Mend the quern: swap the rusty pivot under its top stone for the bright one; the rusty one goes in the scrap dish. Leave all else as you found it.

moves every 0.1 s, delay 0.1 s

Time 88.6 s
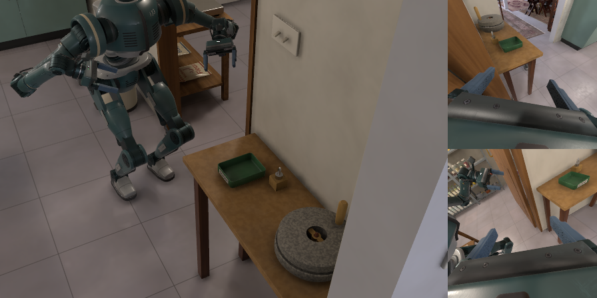C541 R401757651588544521516514402110e301777673 L499770692498545411404525514110e511783805

hold
B501499500
B502496499
B504491498
B507487497
B509483496
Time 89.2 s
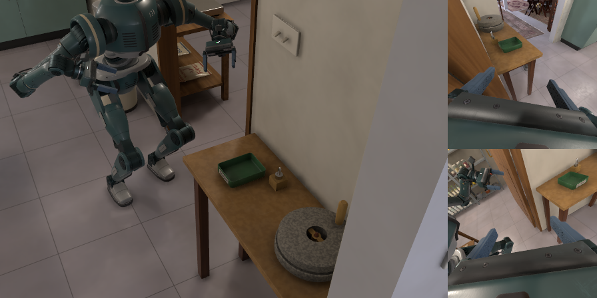C541 R400757649588544520516514402110e300777671 L498770690498544410404525514110e511783803

B511479495
B513475494
B515472493
B517469493
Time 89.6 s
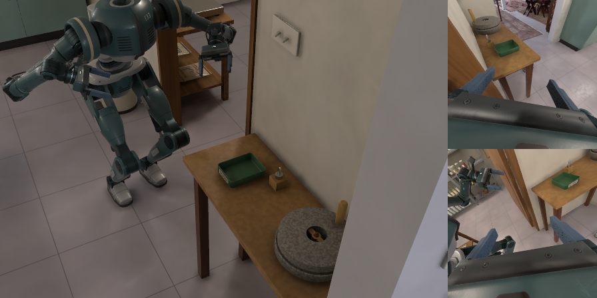C541 R395757640588544519514514402110e295777663 L493770680497545411404525516110e507783793

B518467492
B518465492
B519463491
B520461491
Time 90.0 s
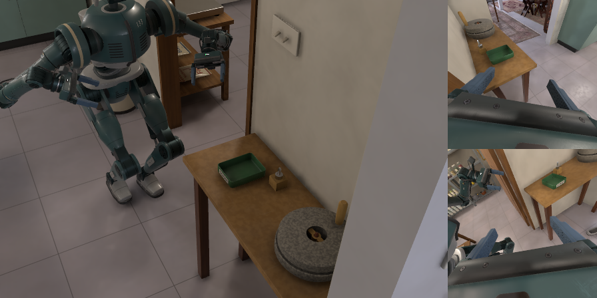C541 R386757626588544517512514402110e287777651 L485770663495545411405525518110e502783776

B520461491
B520461491
B520462491
B520463491
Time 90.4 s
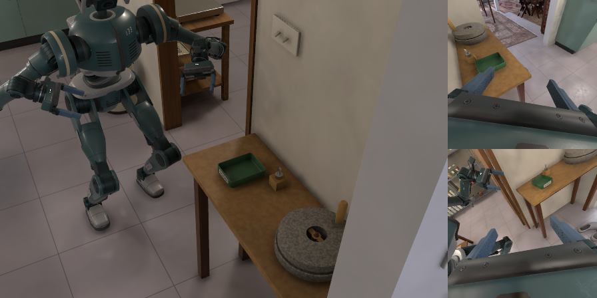C541 R375757609589544515509514401110e277777637 L475770644492545411405525521110e495783756

B519464492
B518466492
B517468493
B515471493
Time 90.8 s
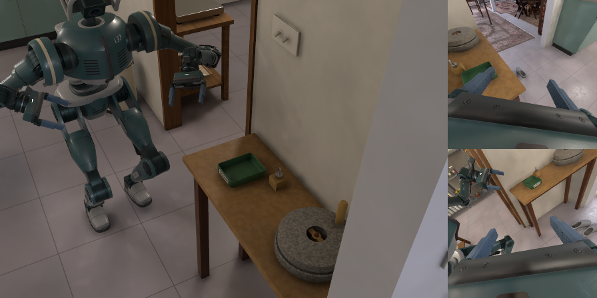C541 R364757593589544512507514401110e267777624 L465770625490545411406525523110e488783737

B514474494
B512478495
B510481496
B507485496
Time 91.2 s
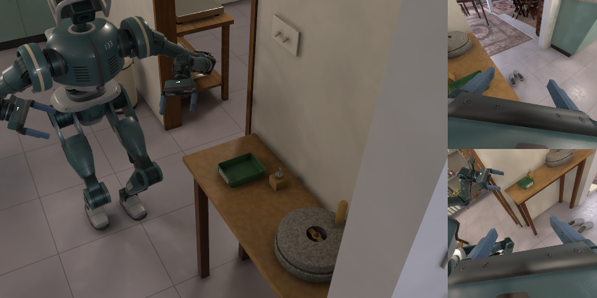C541 R356757582589544511505514401110e259777614 L458770612488545411406525525110e483783723

B505489497
B503494498
B502498500
B504498503
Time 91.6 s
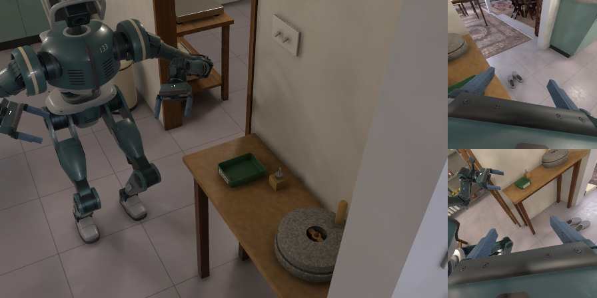C541 R352757577589544510504514401110e256777611 L454770607488545411407525526110e480783717

B508495508
B514490513
B519486518
B524483522
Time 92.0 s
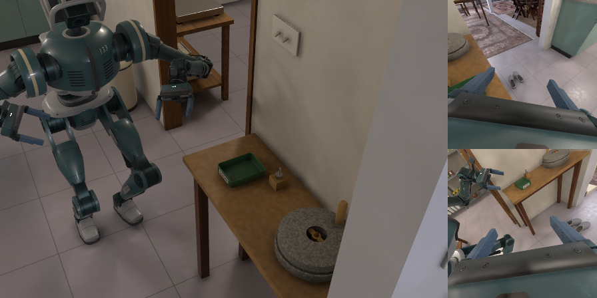C541 R355757574589544512506514401110e257777605 L456769605490544411406525523110e479783716

B528480527
B533477531
B537475535
B541473538
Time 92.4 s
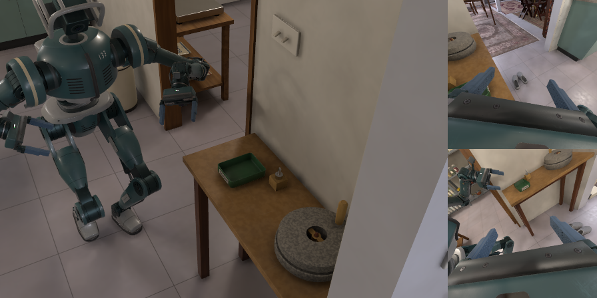C541 R362757559588544519514514402110e263777582 L461769598496544411404525516110e476783711

B545470541
B548468544
B551467547
B552466549
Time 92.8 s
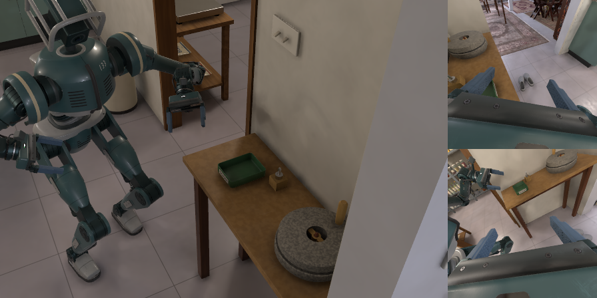C541 R377757537585544529526514404110e276777549 L470770588507545411403525504110e472783702

B554464550
B555463551
B556463551
B556464552
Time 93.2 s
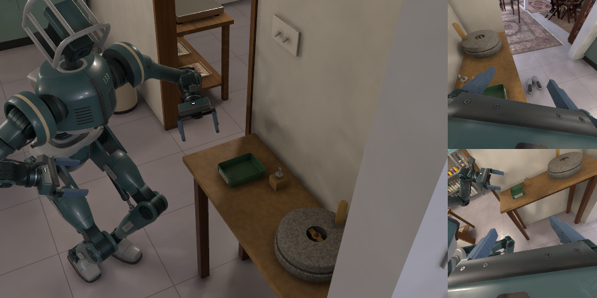C541 R399757514580544542540514409110e297777510 L483770578521545413404525490110e468783691

B556464552
B555464551
B554465549
B552466548
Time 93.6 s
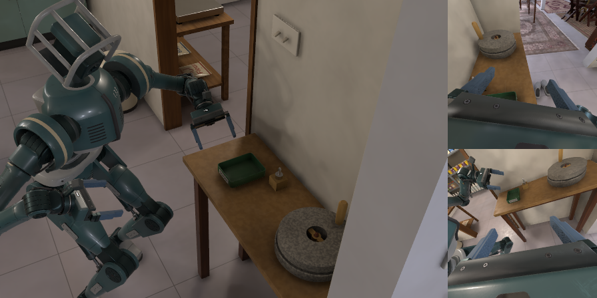C541 R425757493572544553553514417110e325776473 L499770569534545417406525475110e466783678

B549467546
B546469543
B543471539
B539474536
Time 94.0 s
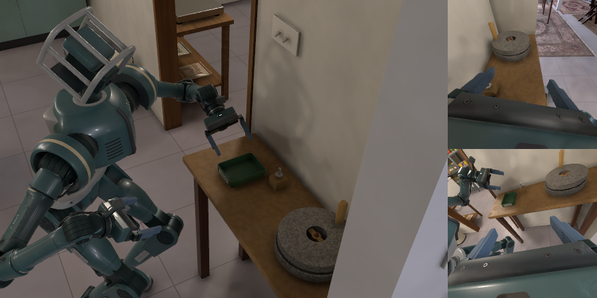C541 R451757478564544563564514425110e354776445 L513770564545545423411525463110e465783667

B535476533
B531479529
B526482525
B521486520
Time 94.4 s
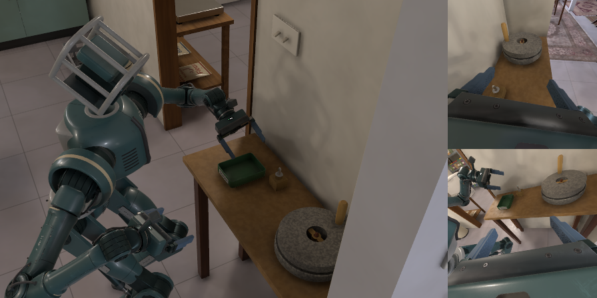C541 R470757469558544569572514431110e378776427 L524770561552545427415525454110e466783659

B516489515
B511492510
B506495506
hold
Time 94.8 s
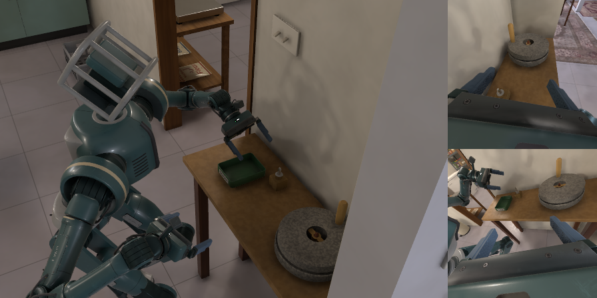C541 R480757466554544572575514435110e390777419 L529770560556545430417525450110e467783655

hold
hold
hold
hold
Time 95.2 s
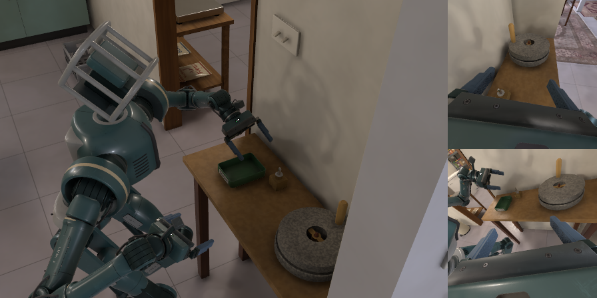C541 R481757466554544572575514435110e391777418 L530770560556545430417525449110e467783655

Re503505502
Re510514505
Re516521507
Re519523508
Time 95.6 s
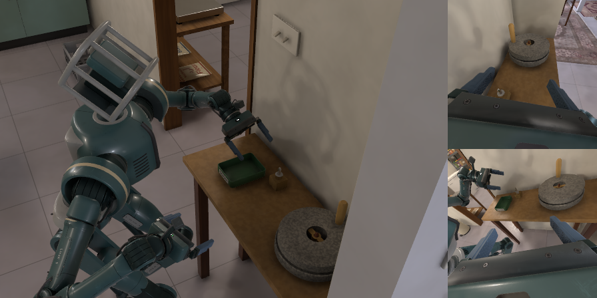C541 R481757466554544572575514435110e392779419 L530770560556545430417525449110e467782655

Re521522510
Re522522511
R500500501e524521513
Re526521514
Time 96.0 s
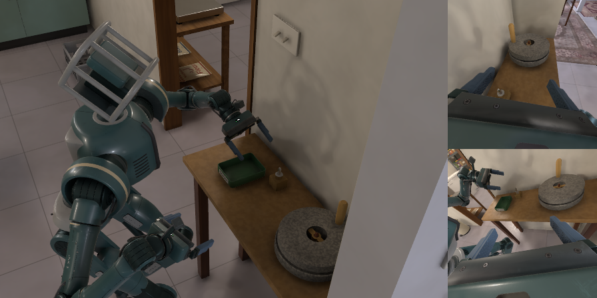C541 R481757466554544572575514435110e401789423 L530770560556545430417525449110e467783655

R502499502499499500483e526515511 L502499499500500500460
R510499506496495500500e524499498 L507496494498498502460
R519500511492491500500e523482485 L514491488497497503460
R529502516487488500500e530469477 L522487482495495505460
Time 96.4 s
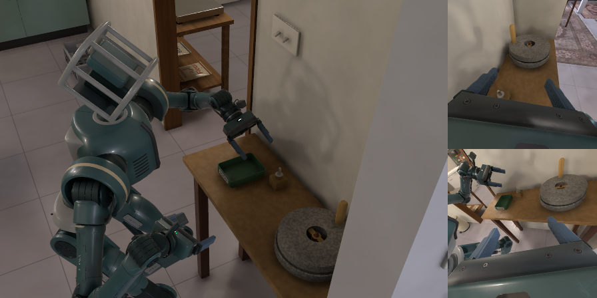C541 R484757468551547572578511438096e412794427 L532768558557544430418522448094e469783653

R535503518484485500500e540462478 L527484478494494507464
R539505518482483500500e550464486 L530484475494494507500
R541507517482483499500e558472500 L531483473495494506500
R543511516481482499500e564479513 L534485471495494507500
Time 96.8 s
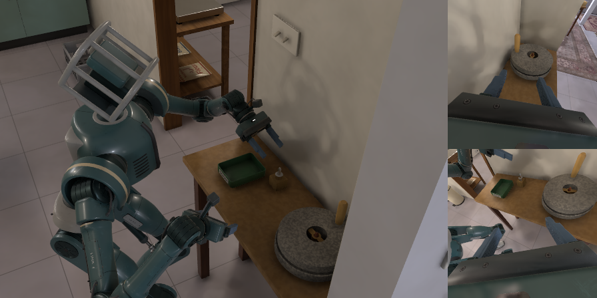C541 R499759475534564569590499457093e429780419 L543762549558544432421510440058e483785640

R547514516479479499500e563476519 L539487467495493508500
R549518515478478499500e557466519 L542492464496492509500
R549521512477478499500e548459518 L542499463497492509500
R548524508477478499500e543458521 L540508465498492507500
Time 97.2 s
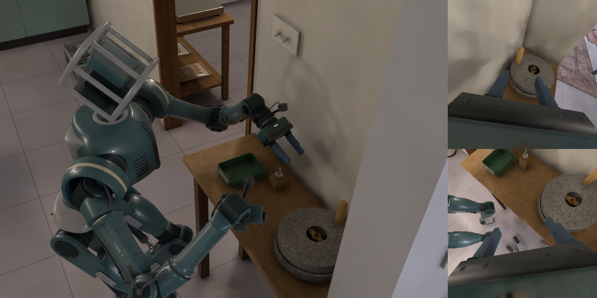C541 R519765482515583554599489488093e455768425 L560757534559548435427497431054e497781620

R549526505477477499500e541463529 L538518468500491506500
R549528503477478498500 L533527473502492504500
R548531501477478498500 L526533478504493502500
R544531500479479499500 L521535483504494500500
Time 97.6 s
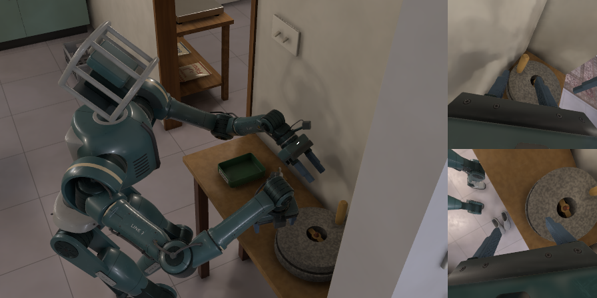C541 R539776484503596527597490524093e473753437 L575766521562554443436492424054e503777603

R538528498482482499500 L516534487505494498500
R529522497486486499500 L512528491505494497500
R520516498490490499500 L507520494503496498500
R512510499494494499500 L504512497501498499500
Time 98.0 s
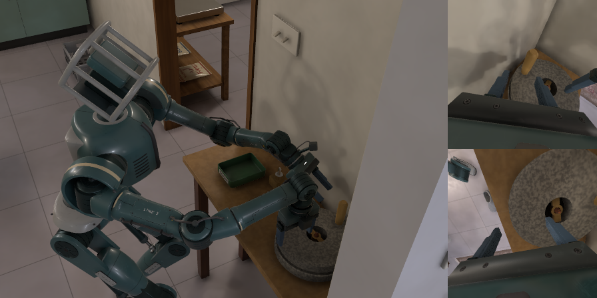C541 R554786483499600504588499548093e484747455 L581778515568556452443499418054e502779596

R506505500
hold
hold
hold
hold
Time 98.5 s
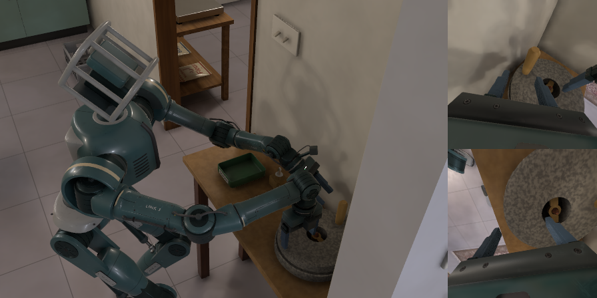C541 R556788483500600500586500551093e486746460 L582780515568556453443500418054e502780595

R500507503 L504505494
R501514505 L508510487
R501516505 L511513482
R501514503 L513512482
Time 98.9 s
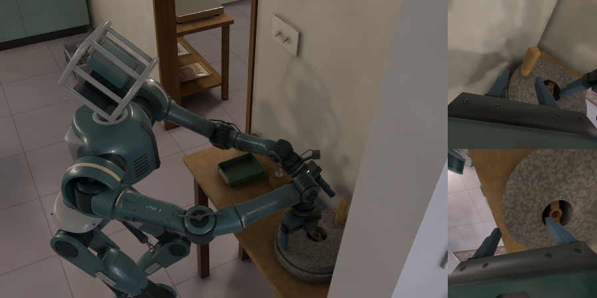C541 R556792484500600500586500551093e486748460 L584783511568556453443500418054e502779592

R500513501 L514509484e504489484
R500513500 L514507487e506485488
R500513500 L515505489
R500512500 L515505489
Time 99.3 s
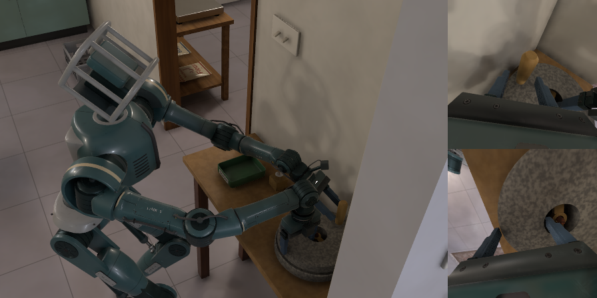C541 R557798485500600500586500551093e486751461 L590787505568556453443500418054e503775585

R500511500 L513504490
R500509500 L510502493
L506501497
R500502500
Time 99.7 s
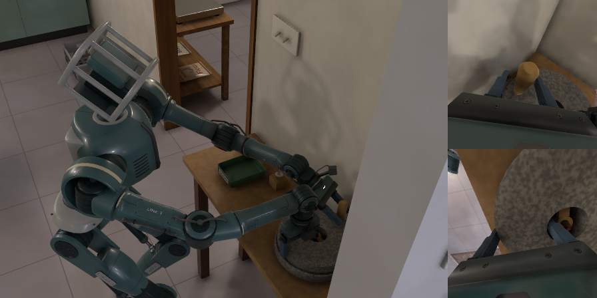C541 R557802485500600501586500551093e485753461 L595789501568556453443500418054e504770578

hold
R500500500499500500482 L500500499500500500461
hold
R500500501500500500500
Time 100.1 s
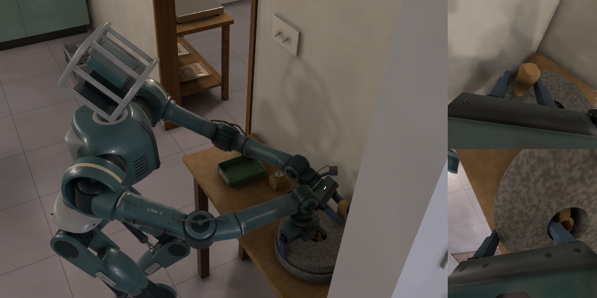C541 R557802485500600500586500551089e485753461 L596789501568556453443500418044e504769578

hold
hold
hold
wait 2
R500491501 L501491500
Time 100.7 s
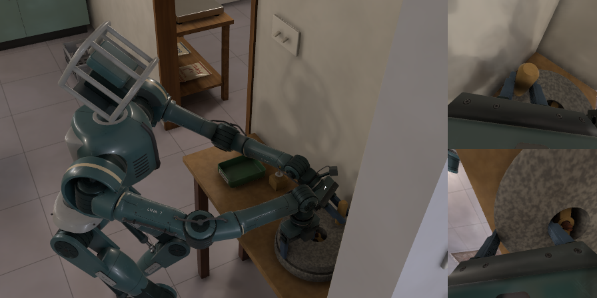C541 R556802485500600500586500551088e485753461 L595789500568556453443500418028e504769578

R500482501 L501481500
R500471501 L501471501
R499462500 L500460500
R498453500 L498456499
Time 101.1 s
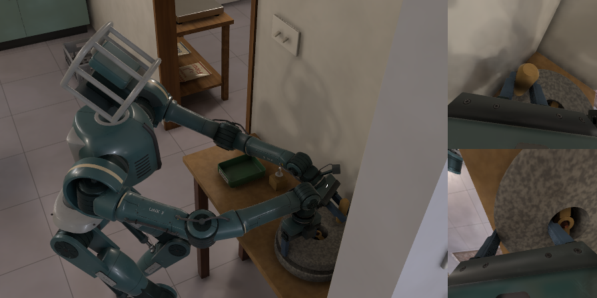C541 R557798485498600500586501551088e486752461 L596786501567558454443499418028e505767578

R497457498 L496456499
R492466494 L492466494
R485477488 L485475488e503492500
R476486480 L477486480e501497499
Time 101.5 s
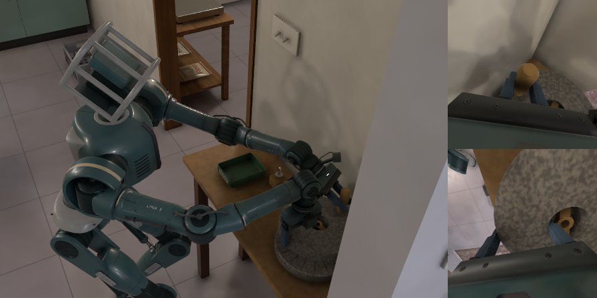C541 R555787483499600499586501551088e486746459 L594775499567558453443499418028e506762577

R470488475 L471488474e500498496
R465489470501500499500e474504454 L466489470e499496494
R463489468e470501454 L464489468e500491492
R462490468e467500457 L464490468e500488491
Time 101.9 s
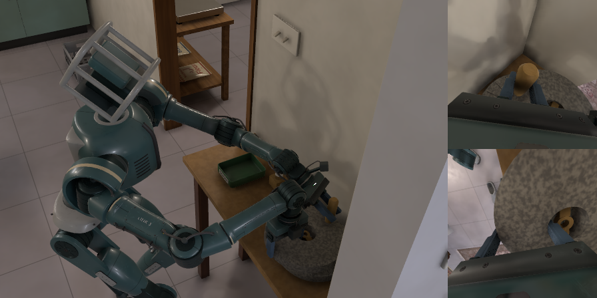C541 R542786471499600500586501551088e478749443 L582774487567558454444499417028e506762576

R463493470e465495460 L465493470e500487489
R467500473e467496466 L469500474e499490489
R472507477e470502474 L474507478e499491491
R477514482e474507480 L480514483e499494492
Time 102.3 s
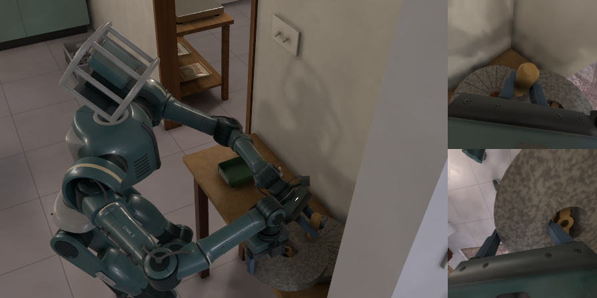C541 R528789458499600499586501550088e464748427 L567777475568557453443499418028e505758571

R480516485e477508484 L484516486e498497492
R484513489e482507488 L488514491e498499494
R488509493e486505491 L493510495e498500495
R493506497e491503495 L498506499e499502497
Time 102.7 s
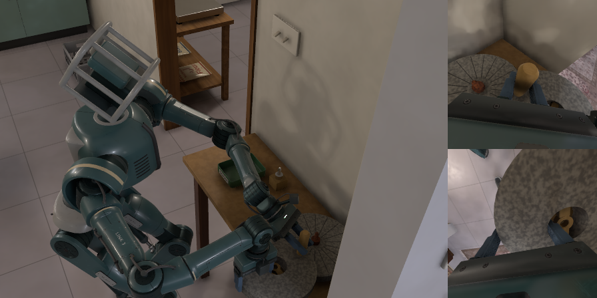C541 R521798452499600499587501550088e455752420 L560786468567557453443499418028e504757568

R496503499e494502496 L501504502e500501498
R497498500e497500498 L502499503
Re497499498
R498495500
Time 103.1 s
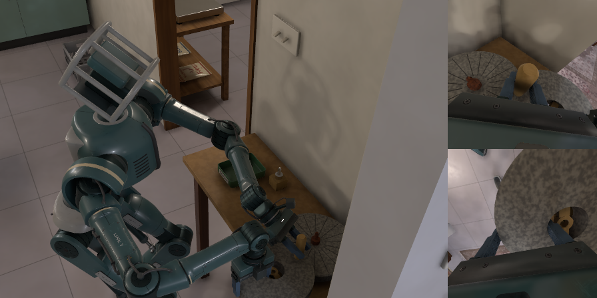C541 R520801451500600500587500550088e452754419 L559789468568556452442500418028e504758567

hold
L505502502500499500526
L505503502
L503505502
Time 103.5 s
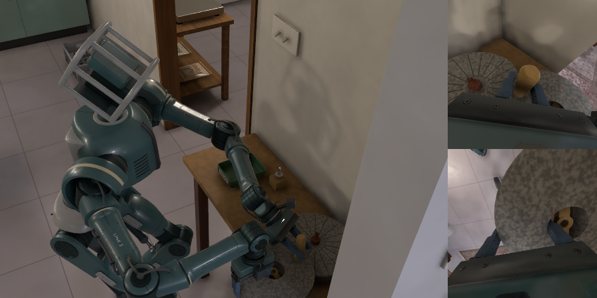C541 R520802451501600500587499550088e452754419 L560789468568555453443501418036e504758567

L498502501
L495500503
L488497508
L481495513
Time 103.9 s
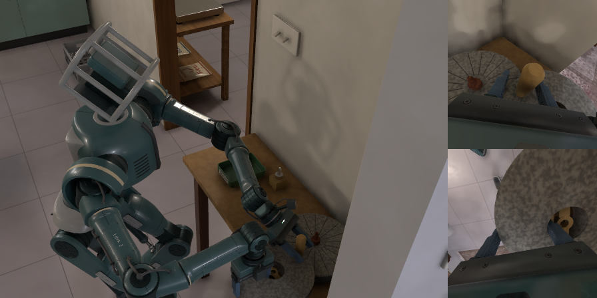C541 R520802451501600500587499550088e452754419 L559790469568556453443500418054e504759567

L476493518
L476493520500499500482
L486495521501499502500
L499498522502499504500
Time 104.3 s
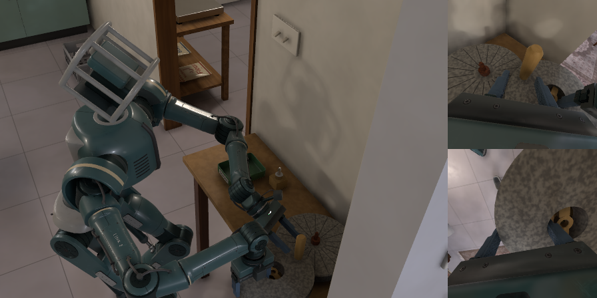C541 R520802451501600500587499550088e452754419 L550788476568556453444500417049e506760576

L515500525504499506500
L525502528505499507500
L530502530505499508500
L529503529505498508500
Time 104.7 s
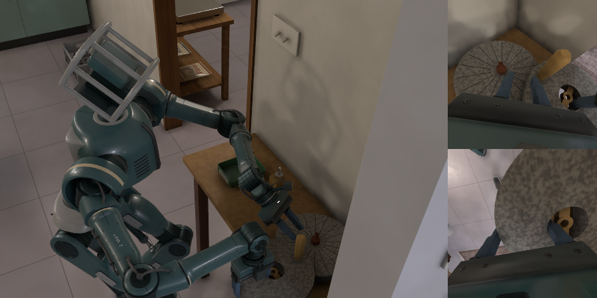C541 R520802451501600500587499550088e452754419 L558789487563565458445500417036e509758583

L523501523504498506500
L515500515502499504500
L507499508
hold
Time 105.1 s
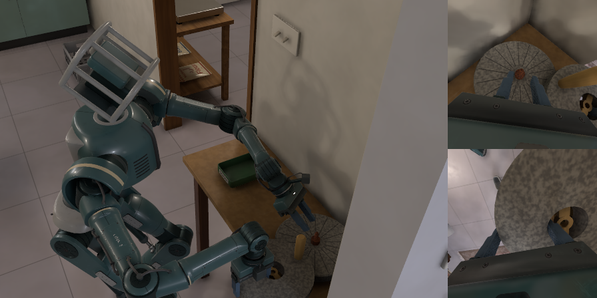C541 R520802451501600500587499550088e452754419 L567790495558572462446499416036e510756587

hold
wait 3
L497498501
hold
hold
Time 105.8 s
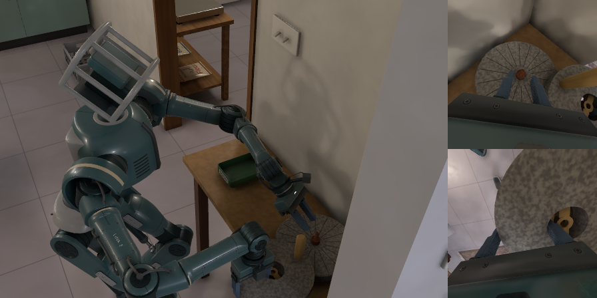C541 R520802451501600500587499550088e452754419 L567790495558572462446500416036e510756587

hold
L504506497
L509512494
L511515492
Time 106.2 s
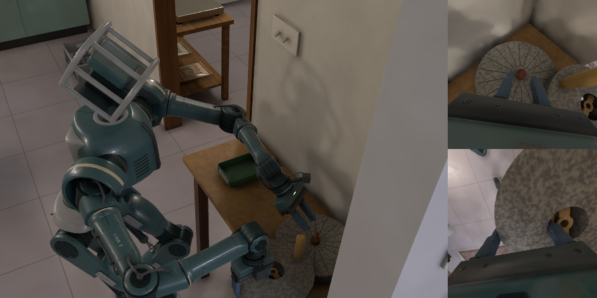C541 R520802451501600500587499550088e452754419 L567791495558572462446499416036e509756586

L511514492
L509512494
L507509496
L503504498
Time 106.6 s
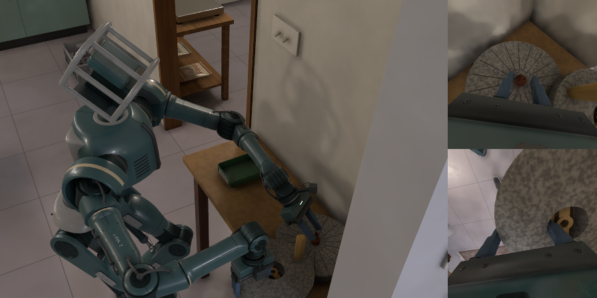C541 R520802451501600500587499550088e452754419 L572797492558572462446499416036e508759580

hold
hold
L500498501500500499464
L500499500
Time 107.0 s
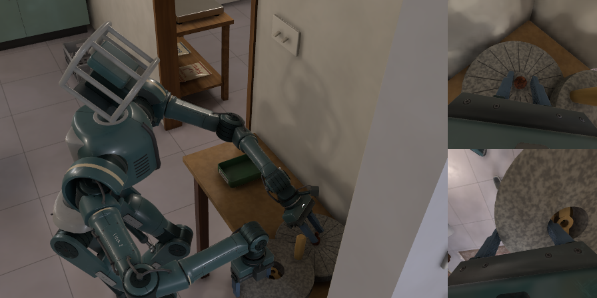C541 R520802451501600500587499550088e452754419 L573799491558572462446500416036e508759579

L500499500500500500500
L499499500
hold
hold
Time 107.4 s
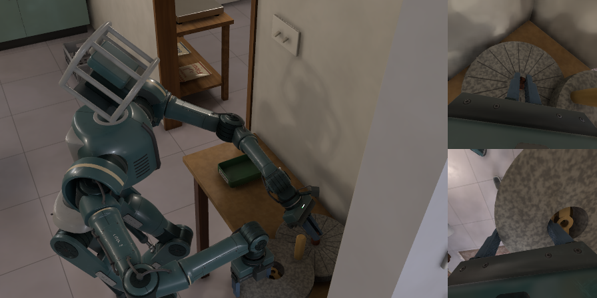C541 R520802451501600500587499550088e452754419 L574799491558572462446500416012e507759579

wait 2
L499488501
L499477501
L498469501
L497469503
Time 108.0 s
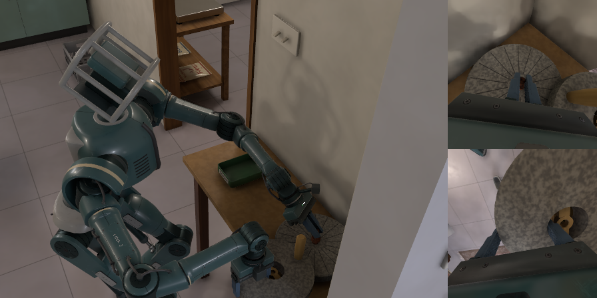C541 R520802451501600500587499550088e452754419 L574795491558572462446500416011e508757579

L493475510501499501500
L489484518501498503500
L482493527502498504500
L478499536502497505500
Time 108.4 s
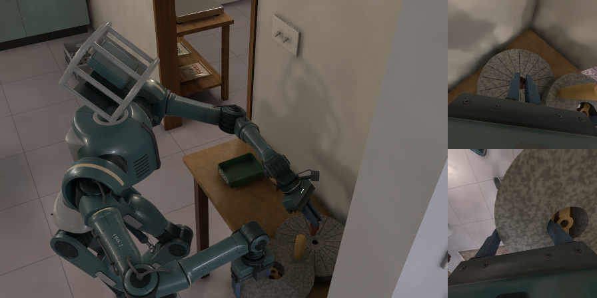C541 R520802451501600500587499550088e452754419 L571785495557574464447500415011e510753583

L474501542503497507500
L471502546503496508500e501498541
L470502547503496508500
L470502547504496507500
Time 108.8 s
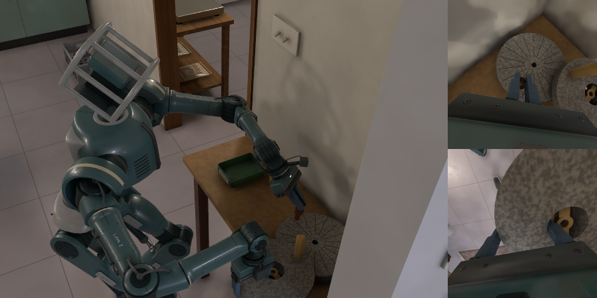C541 R520802451501600500587499550088e452754419 L561785512552580470451499413011e511753600

L470502547504496508500
L469502547503496508500
L470503547503496508500
L470502547504496508500
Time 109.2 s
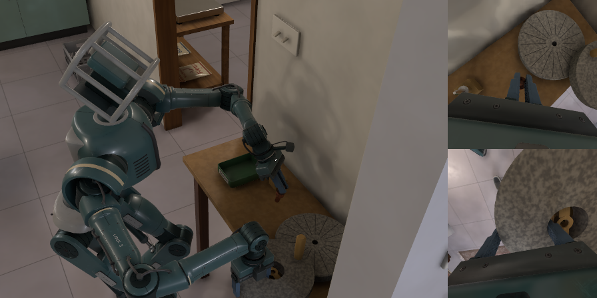C541 R520802451501600500587499550088e452754419 L549786531545586477457498410011e508753617

L470501547504496508500
L469502547503496507500
L469502547503496507500
L470502547504496508500
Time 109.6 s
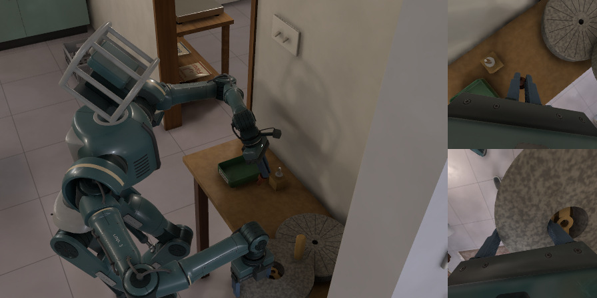C541 R520802451501600500587499550088e452754419 L537787551537592483462498408011e502753633

L470502547504496508500
L471502545503496508500
L475505539502497506500
L479507532502498505500
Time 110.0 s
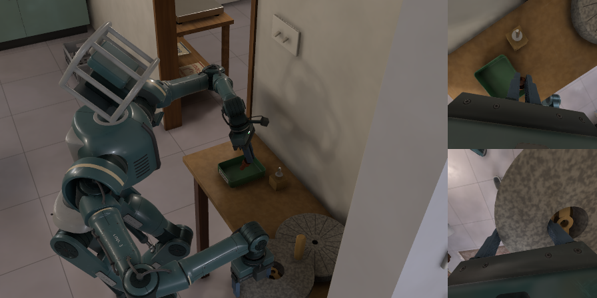C541 R520802451501600500587499550088e452754419 L524788571527596490468499405011e492751648

L485508524
L490507515501499501500
L495504508
hold
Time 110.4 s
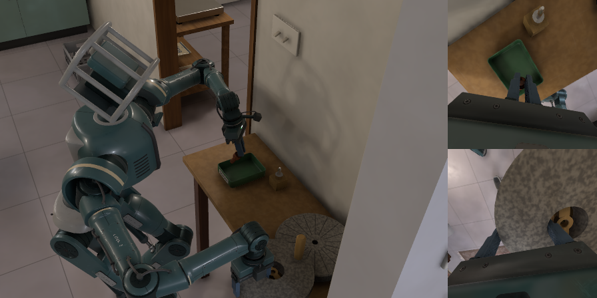C541 R520802451501600500587499550088e452754419 L518792581523597493470500405011e483751656

hold
L499499500
L499501501
L501507504
L502515506
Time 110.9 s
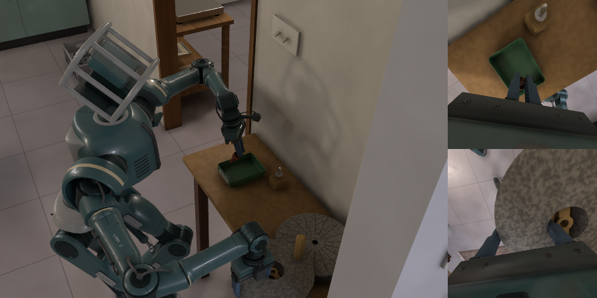C541 R520802451501600500587499550088e452754419 L518792582523597493470500405011e483751657

L502519506
L501519503e496502503
L500517502
L499514501500500500525
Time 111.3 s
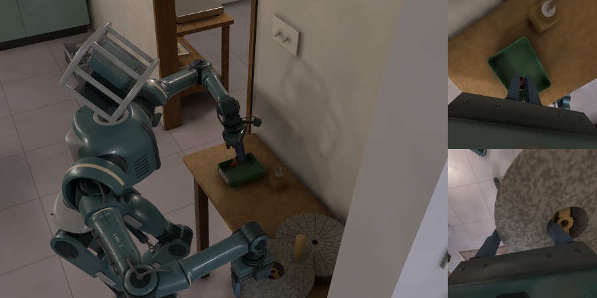C541 R520802451501600500587499550088e452754419 L519800584523597493470500405011e481753658

L498510501
L499504500
hold
L499496500
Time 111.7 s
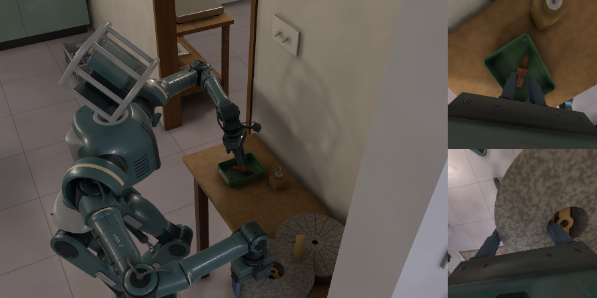C541 R520802451501600500587499550088e452754419 L519805584523597493470500405029e480754659

L498488501
L497482500499500499500
L501482499499500497500
L506484496499500495500
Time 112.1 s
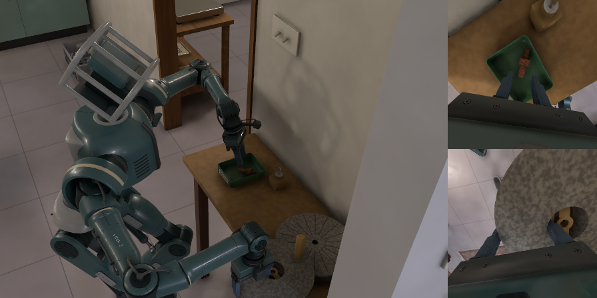C541 R520802451501600500587499550088e452754419 L518801584523597493470500405036e480753659

L513488493497500492500
L519491490496500488500
L525494487496500485500
L528495485495500484500
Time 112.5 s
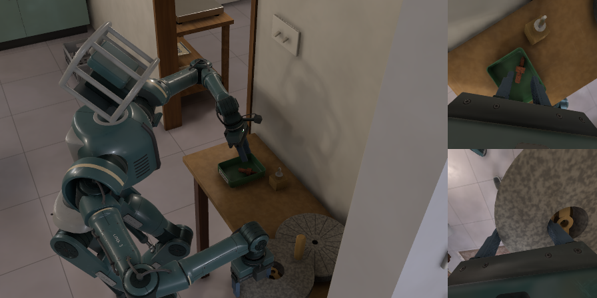C541 R520802451501600500587499550088e452754419 L524795581534593489470500405036e481752658

L530496484495500483500
L529496485495500483500
L525496486495500486500
L521496489496500488500
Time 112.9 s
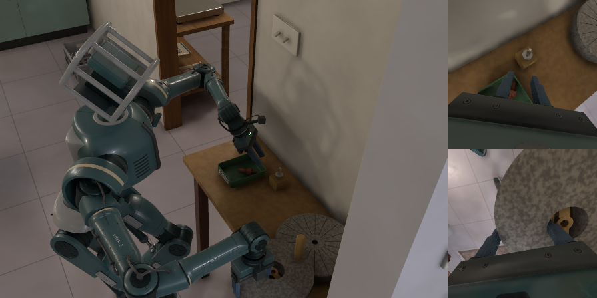C541 R520802451501600500587499550088e452754419 L537794574555582483470500405036e484756655

L515497492497500491500
L509497495498500494500e502500498
L504498498499500497500
L501498500
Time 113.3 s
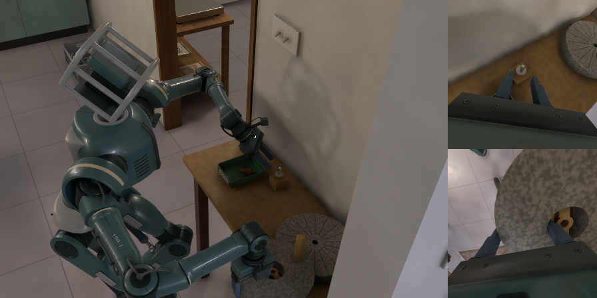C541 R520802451501600500587499550088e452754419 L544793570565573479470500405036e486758653

hold
hold
hold
L506505499500500499500
L513512497
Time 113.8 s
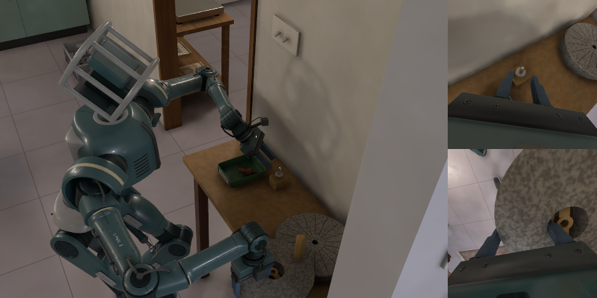C541 R520802451501600500587499550088e452754419 L544793570566572479470500405036e486757653

L515515496
L513514497
L511512497
L509510498
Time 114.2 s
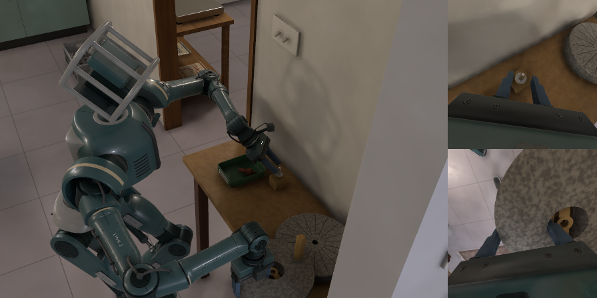C541 R520802451501600500587499550088e452754419 L551799568566572479470500405036e488760650

L505505499
hold
L499499500
L499499500500500500464
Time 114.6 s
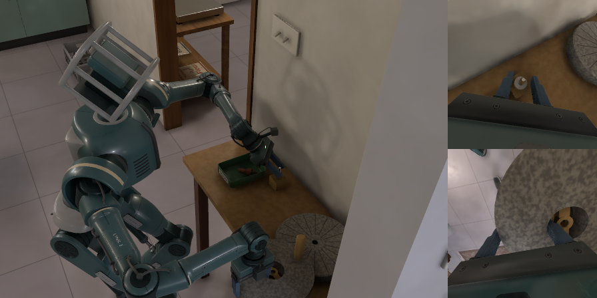C541 R520802451501600500587499550088e452754419 L553802567566572479470500405036e489762649

hold
L500499501
hold
hold
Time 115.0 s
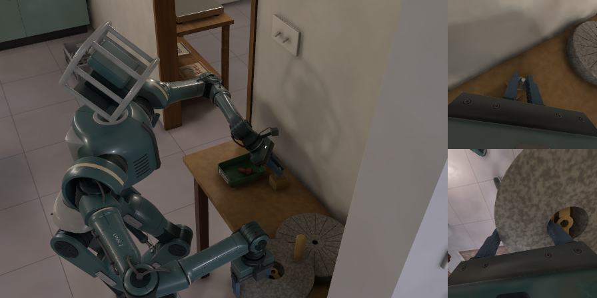C541 R520802451501600500587499550088e452754419 L553802567566572479470500405013e489762649

hold
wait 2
L499489500
L499479500
L499469499
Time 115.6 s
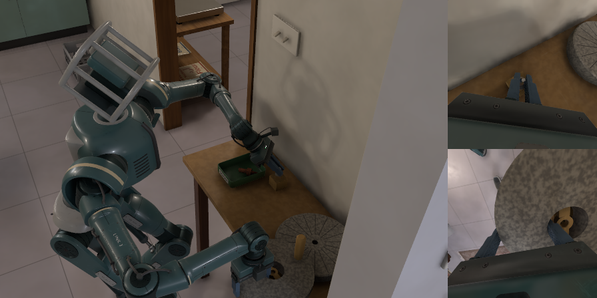C541 R520802451501600500587499550088e452754419 L553801567566572479470500405011e489761649

L499467498
L501471492500501500500e509488494
L504479484500502500500e513491488
L507488473500503499500
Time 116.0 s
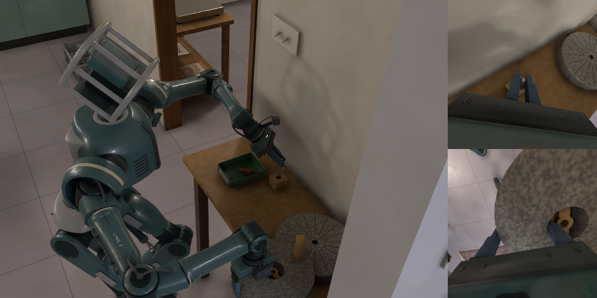C541 R520802451501600500587499550088e452754419 L554788566566572479469500405011e491757647

L509494464499504499500
L511498456500504499500
L512499452500505500500
L512499450500506500500
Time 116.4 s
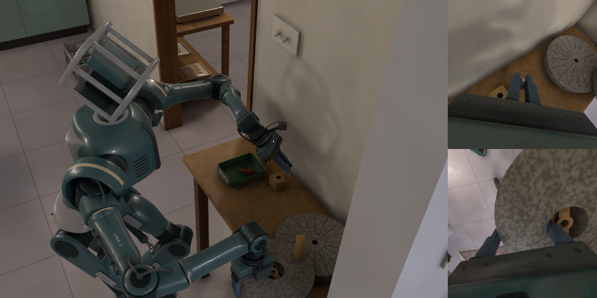C541 R520802451501600500587499550088e452754419 L558785551565572476465500406011e500757635

L512498451499505499500
L512498450499505499500e515497457
L512499451500505499500
L512498451500506499500
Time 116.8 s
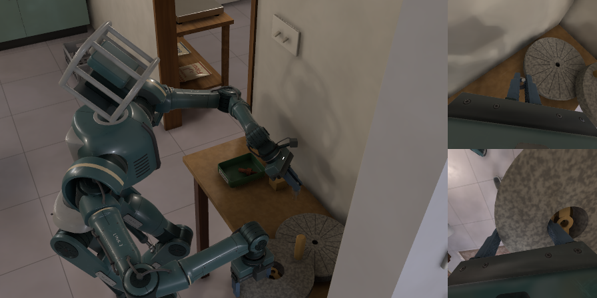C541 R520802451501600500587499550088e452754419 L563786529563572471457500410011e507757617

L512498451499505500500
L513499451499505500500
L512499453500505499500
L510500459500505499500
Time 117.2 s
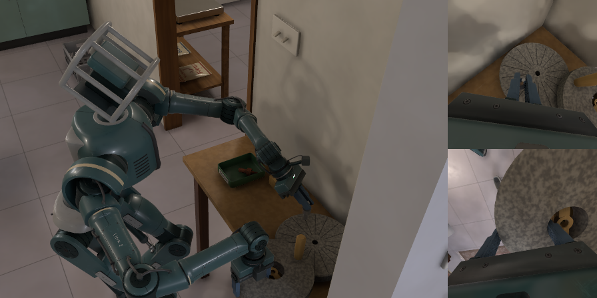C541 R520802451501600500587499550088e452754419 L569786508560572466451500413011e510756597

L508502467
L506504477499502499500
L504504485
L502502493
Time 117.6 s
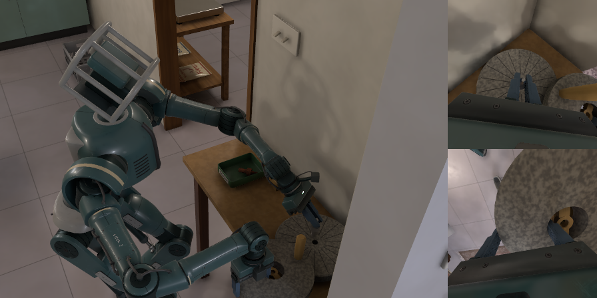C541 R520802451501600500587499550088e452754419 L573788493558572463446500416011e509755581

hold
hold
hold
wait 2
L499501501
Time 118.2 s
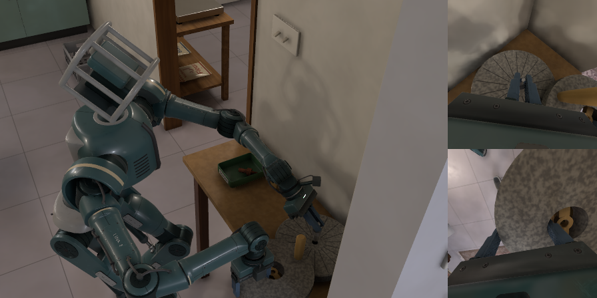C541 R520802451501600500587499550088e452754419 L574789491559572462446500416011e508755579

L499503501
L499504501
L499504501
L499504501
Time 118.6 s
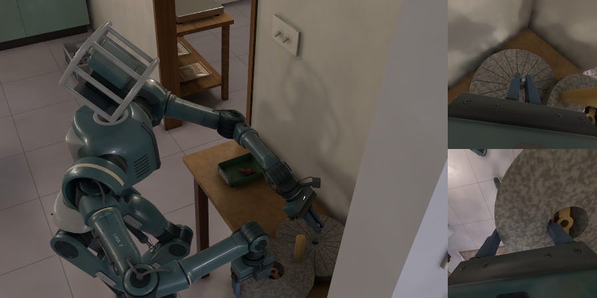C541 R520802451501600500587499550088e452754419 L574790491558572462446500416011e508756579

L500504501
L499504501
L499504500
L499504501
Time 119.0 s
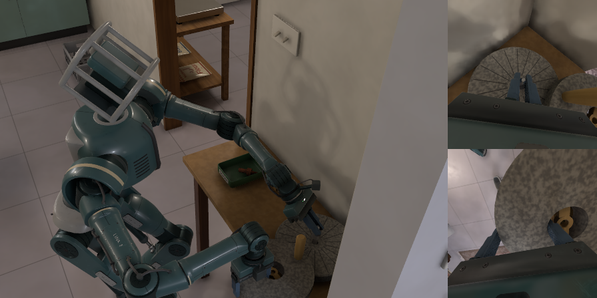C541 R520802451501600500587499550088e452754419 L574793491559572462446500416011e508757579

L499504500
L499504500
L498504501
L498504501
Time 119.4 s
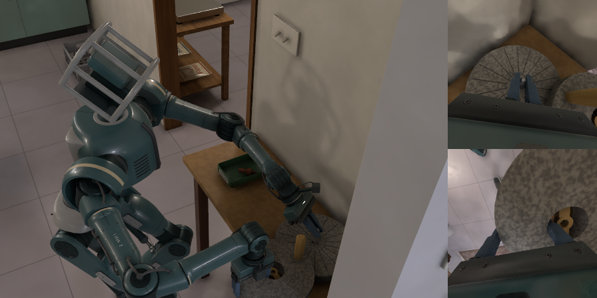C541 R520802451501600500587499550088e452754419 L574796491559572462446500416011e508758579

L499504501
L499504501
L499503501
L499504501
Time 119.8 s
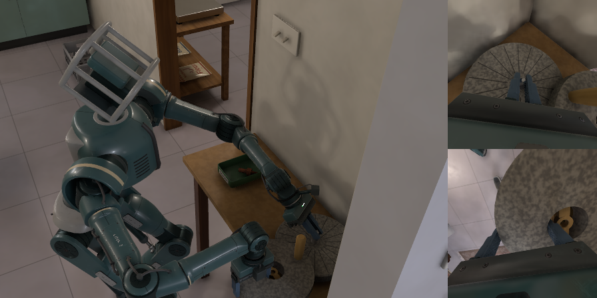C541 R520802451501600500587499550088e452754419 L574798491558572462446500416011e507759579

L499504501
L499504501
L499504501
L499505501
R499493500500500500500 L499499500500500500500
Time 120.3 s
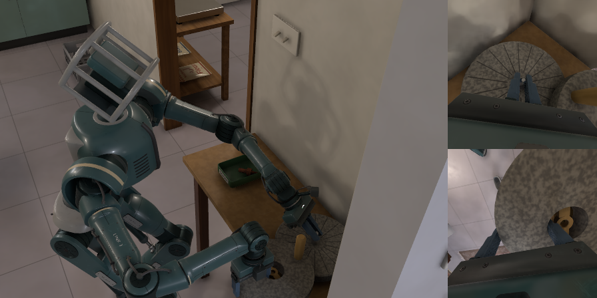C541 R520802451501600500587499550088e452754419 L574799491559571462446500416011e507760579

L499499501
hold
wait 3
L499500501500499501525
L499501501
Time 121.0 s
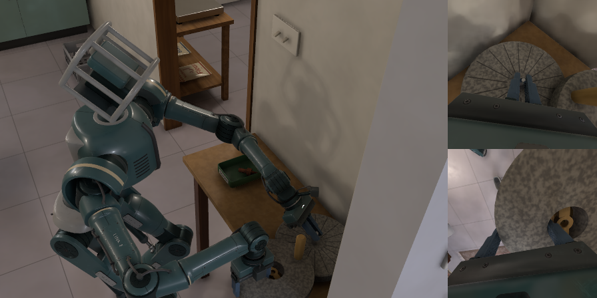C541 R520802451501600500587499550088e452754419 L574799491559571462446500416011e507760579

L498500501500500500500
L496496501
L492489505
L487483508500500500518
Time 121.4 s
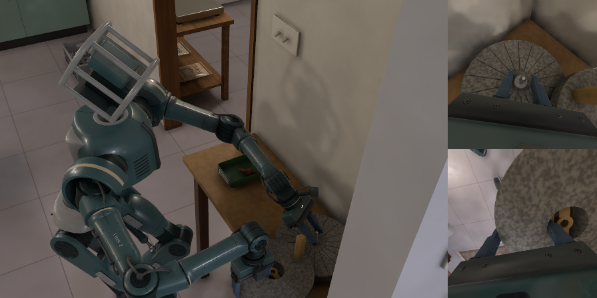C541 R520802451501600500587499550088e452754419 L573799491558572462446500416036e507760579

L483479508
L479479504500500499500
L476483494498501496500
L474489484496501494500
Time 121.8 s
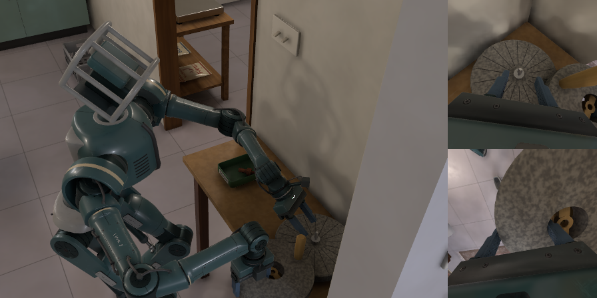C541 R520802451501600500587499550088e452754419 L565791493559571462446500416054e509758585

L469492475495501493500
L467493470495501492500
L472494472495501492500
L481496476496501494500
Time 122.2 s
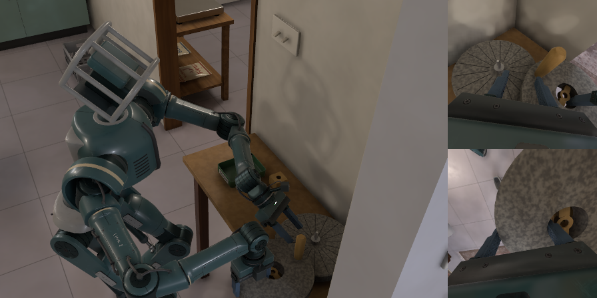C541 R520802451501600500587499550088e452754419 L553788483566561456445500417054e508760582

L495498479497501496500
L508500481
L517502483
L521502484e496489480
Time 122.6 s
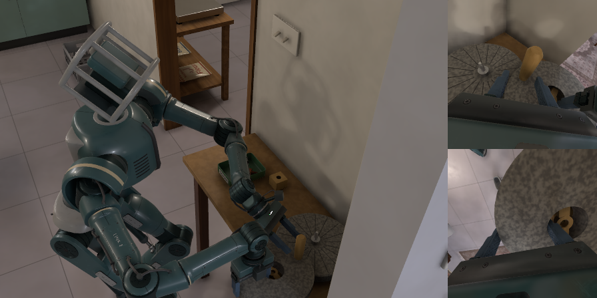C541 R520802451501600500587499550088e452754419 L553788473568557454444500417054e506762575

L519502487e497485483
L514500491500500499461
L507499496
hold
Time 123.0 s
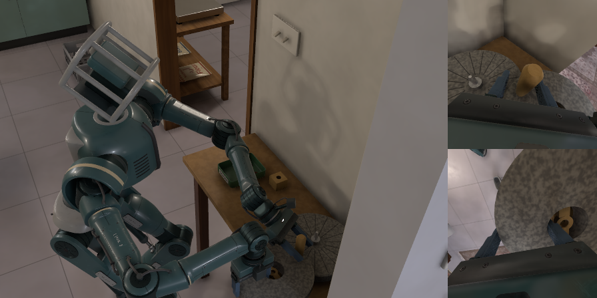C541 R520802451501600500587499550088e452754419 L560790468568557454444500417048e504757567

L499498500
hold
R499493500
hold
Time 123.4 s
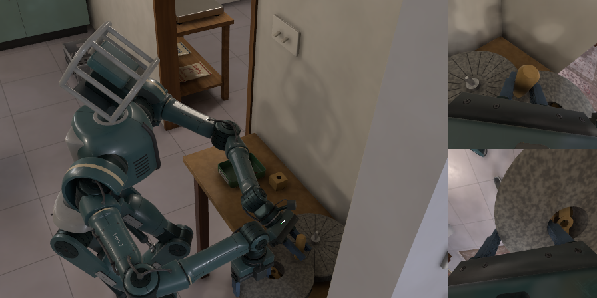C541 R520801451500600500587500550088e452754419 L560790467568557453443500418028e503757566

hold
R501485502 L503490506
R503476504500499500500 L505481508
R509468509 L511470513
R514463513 L515462516
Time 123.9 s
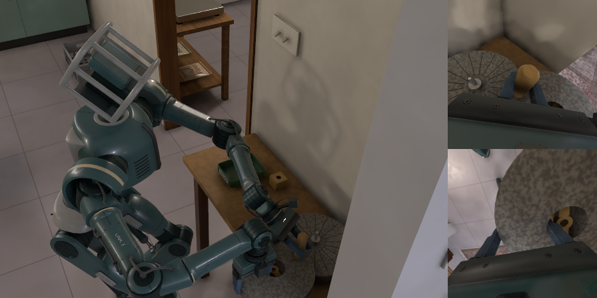C541 R521798452498600500586502551088e454753420 L561788468567558454444499417028e504756567

R517464516 L518463519
R519467518 L520466520
R523472522 L524471524
R527478526 L528476528
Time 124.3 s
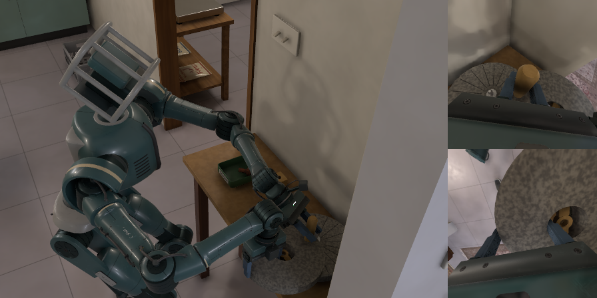C541 R528788459498600500586502551088e462749425 L568777475567558453443499418028e507751572

R531485530 L531480533
R533488531 L533483535
R534489531 L533485535
R533490530499501497500 L533486534
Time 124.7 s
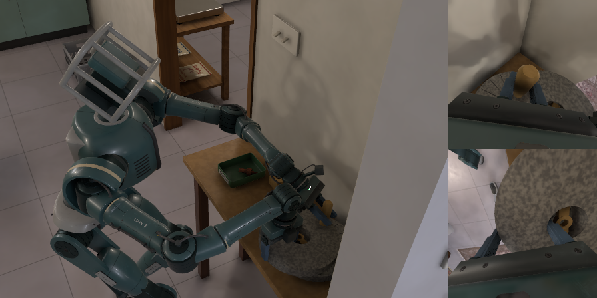C541 R542785471498600501585502552088e474746438 L581775487567558454443500418028e509749579

R529491527 L529487530
R524491523 L524487526
R518495516 L518491520
R512500511 L512496515
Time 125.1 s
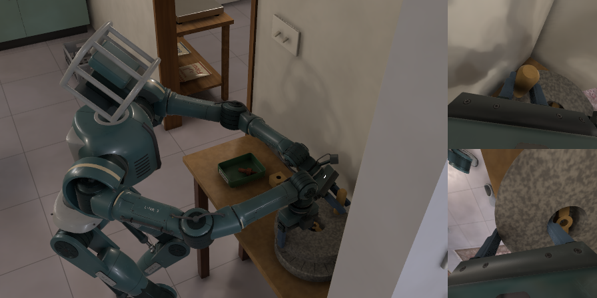C541 R554786482498600500585501552088e484743454 L593775498567558454443499418028e510749583

R505503505 L506500509
R501502502 L502499505
R499497500 L500494503
hold
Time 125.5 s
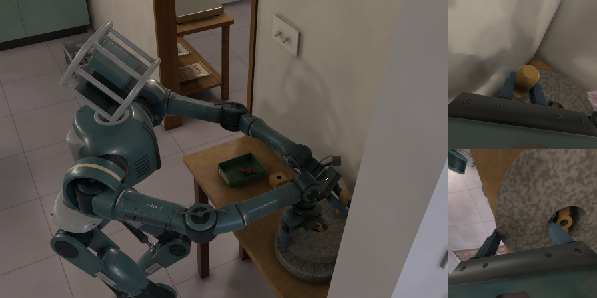C541 R556791485499600500585501552088e486745459 L596780500567558454443500418028e510751584

hold
L499487503
R499490499
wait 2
R499492499 L500489502
R500494499 L500492502
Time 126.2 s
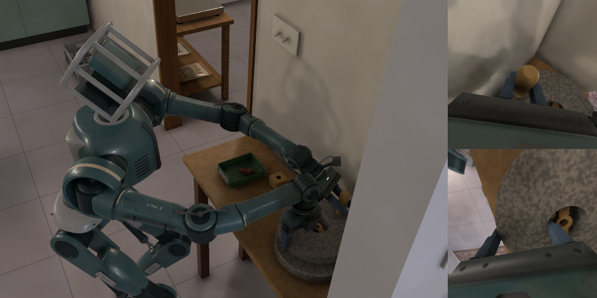C541 R556791485499600500585501552088e486745459 L596780501567558454444500417028e510752584

R500496498 L500493502
R500496498 L500493502
R500496499 L500493501
R499496499 L499493502
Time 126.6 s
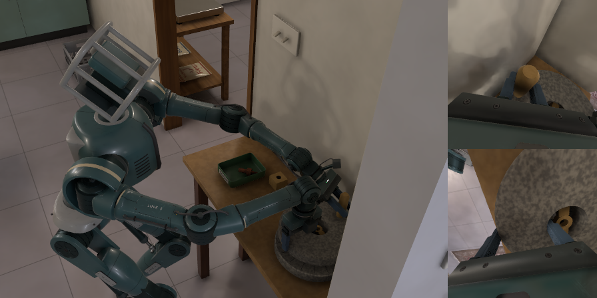C541 R557793484499600500585501552088e486746460 L596782500567558454444500417028e510753583

R499496500 L499494502
R499495499 L499493502
R500495499 L499493502
R500495500 L499493502
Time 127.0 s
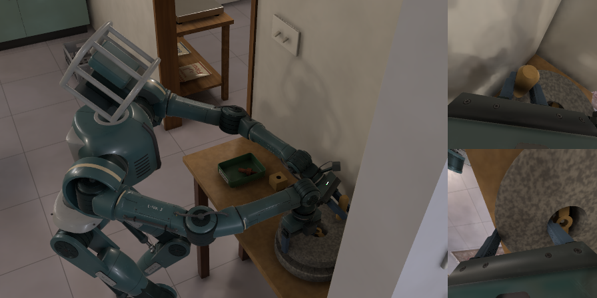C541 R557796484499600500585501552088e486747460 L596785500567558454444499417028e509754583

R500496500 L499494502
R499496500 L498493501
R499495499 L498493501
R499495499 L498493501
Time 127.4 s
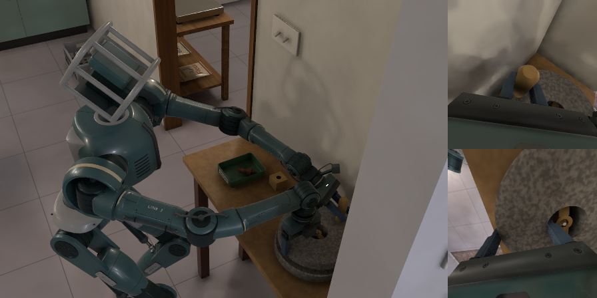C541 R557798485499600500585501552088e486748460 L596787500568557454444500417028e509755583

R500496500 L498495501
R500496500 L498495501
R500496500 L498495501
R499495500 L497494501
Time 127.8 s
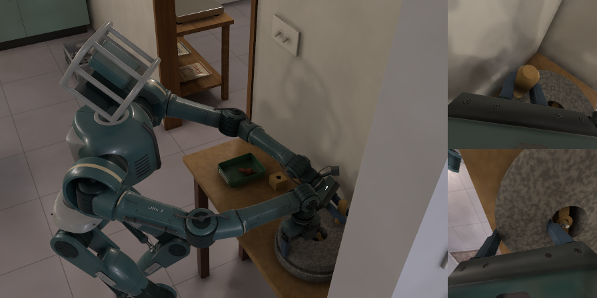C541 R557801485499600500585500552088e486750460 L596790500568557454444500417028e509756583

R499496500 L497495501
R500496500 L497497500
hold
hold
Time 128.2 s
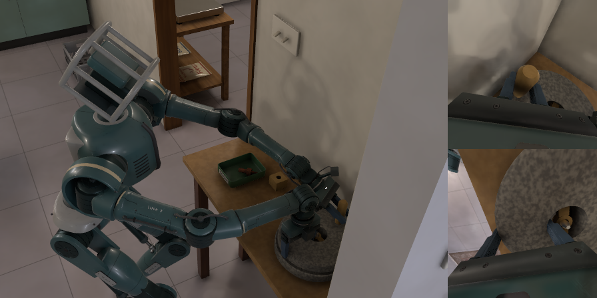C541 R557801485500600501585500552088e485750460 L596790500568557454444500417028e509757583

R500504500499502500510 L498501500499500500526
R500505500499502500505 L498502500
R498505500 L498501500
R499500500 L499500502
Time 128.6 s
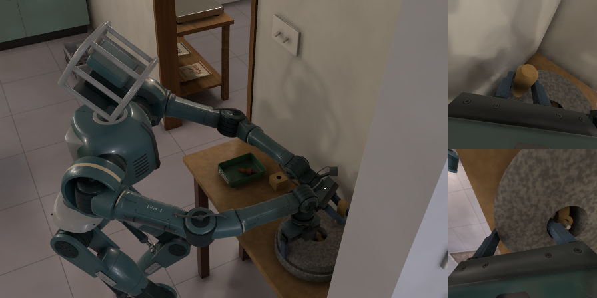C541 R557802485500600500586500551093e486750460 L596790500568556453444500417041e509757582

R499490500 L494497506
R500479500 L489493511
R500471500 L483491518
R499468501 L479489521
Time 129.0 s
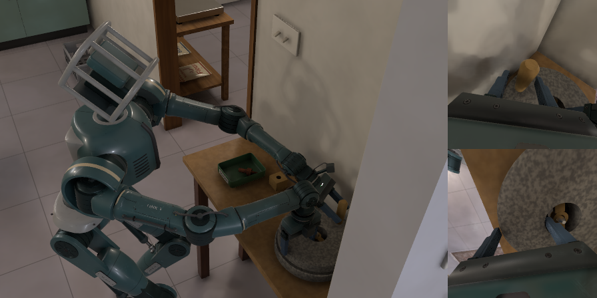C541 R557796484500600500586500551093e486748460 L592788504568556454444500417054e509757588

R495467501 L476487523e501496539
R489469500 L475485523
R478473500 L473482522
R468476501 L471478521
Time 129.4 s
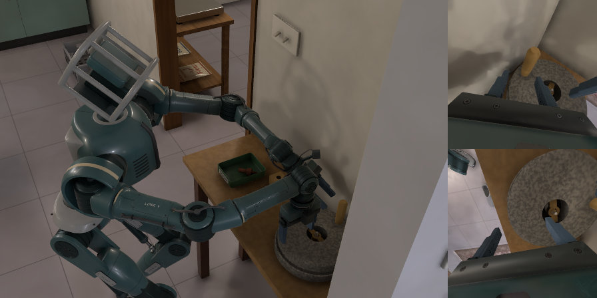C541 R553783485500600500586500551093e485742458 L582782514569556454444500417054e510756604

R458478500e482491463 L469476519
R453480500501500500500e476483460 L469476518
R455483500e478482467 L473479515
R461486501e480483475 L478484513
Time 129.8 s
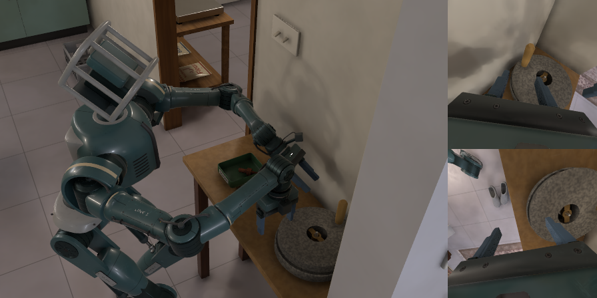C541 R535774484501600499586499551093e478738443 L569772522569556454444500417054e508753617

R471489501e486485484 L485486509
R481494500e491494490 L489492506
R491497500 L495496502
hold
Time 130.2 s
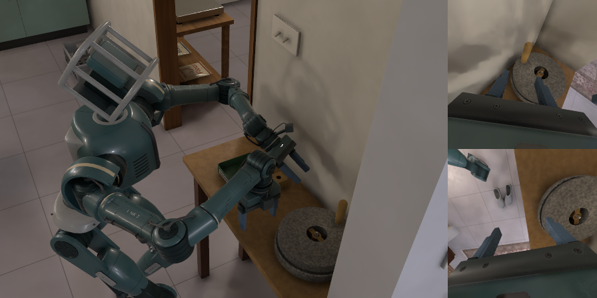C541 R525770484501600499586500551093e471732435 L563767525569556454444500417054e507751622

L500500500
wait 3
L501500500
L502500500
hold
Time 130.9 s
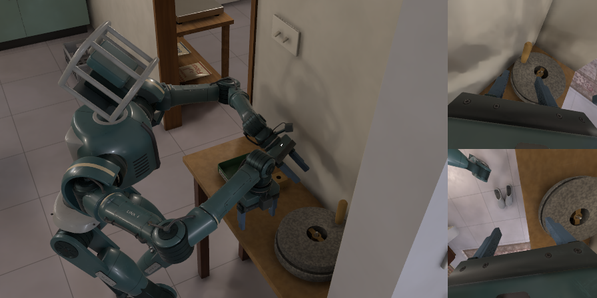C541 R524770484500600499586500551093e471732435 L563767526568556454444500417054e507751622

hold
L500500500
hold
hold
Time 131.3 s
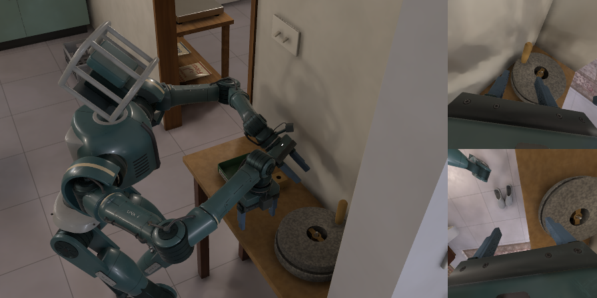C541 R524770484500600499586500551093e471732435 L563767526568556454444500417054e507751622

hold
hold
hold
hold
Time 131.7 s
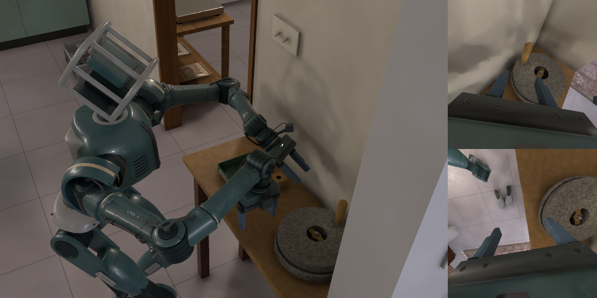C541 R524770484500600499586500551093e471732435 L563767526568556454444500417054e507751622

done
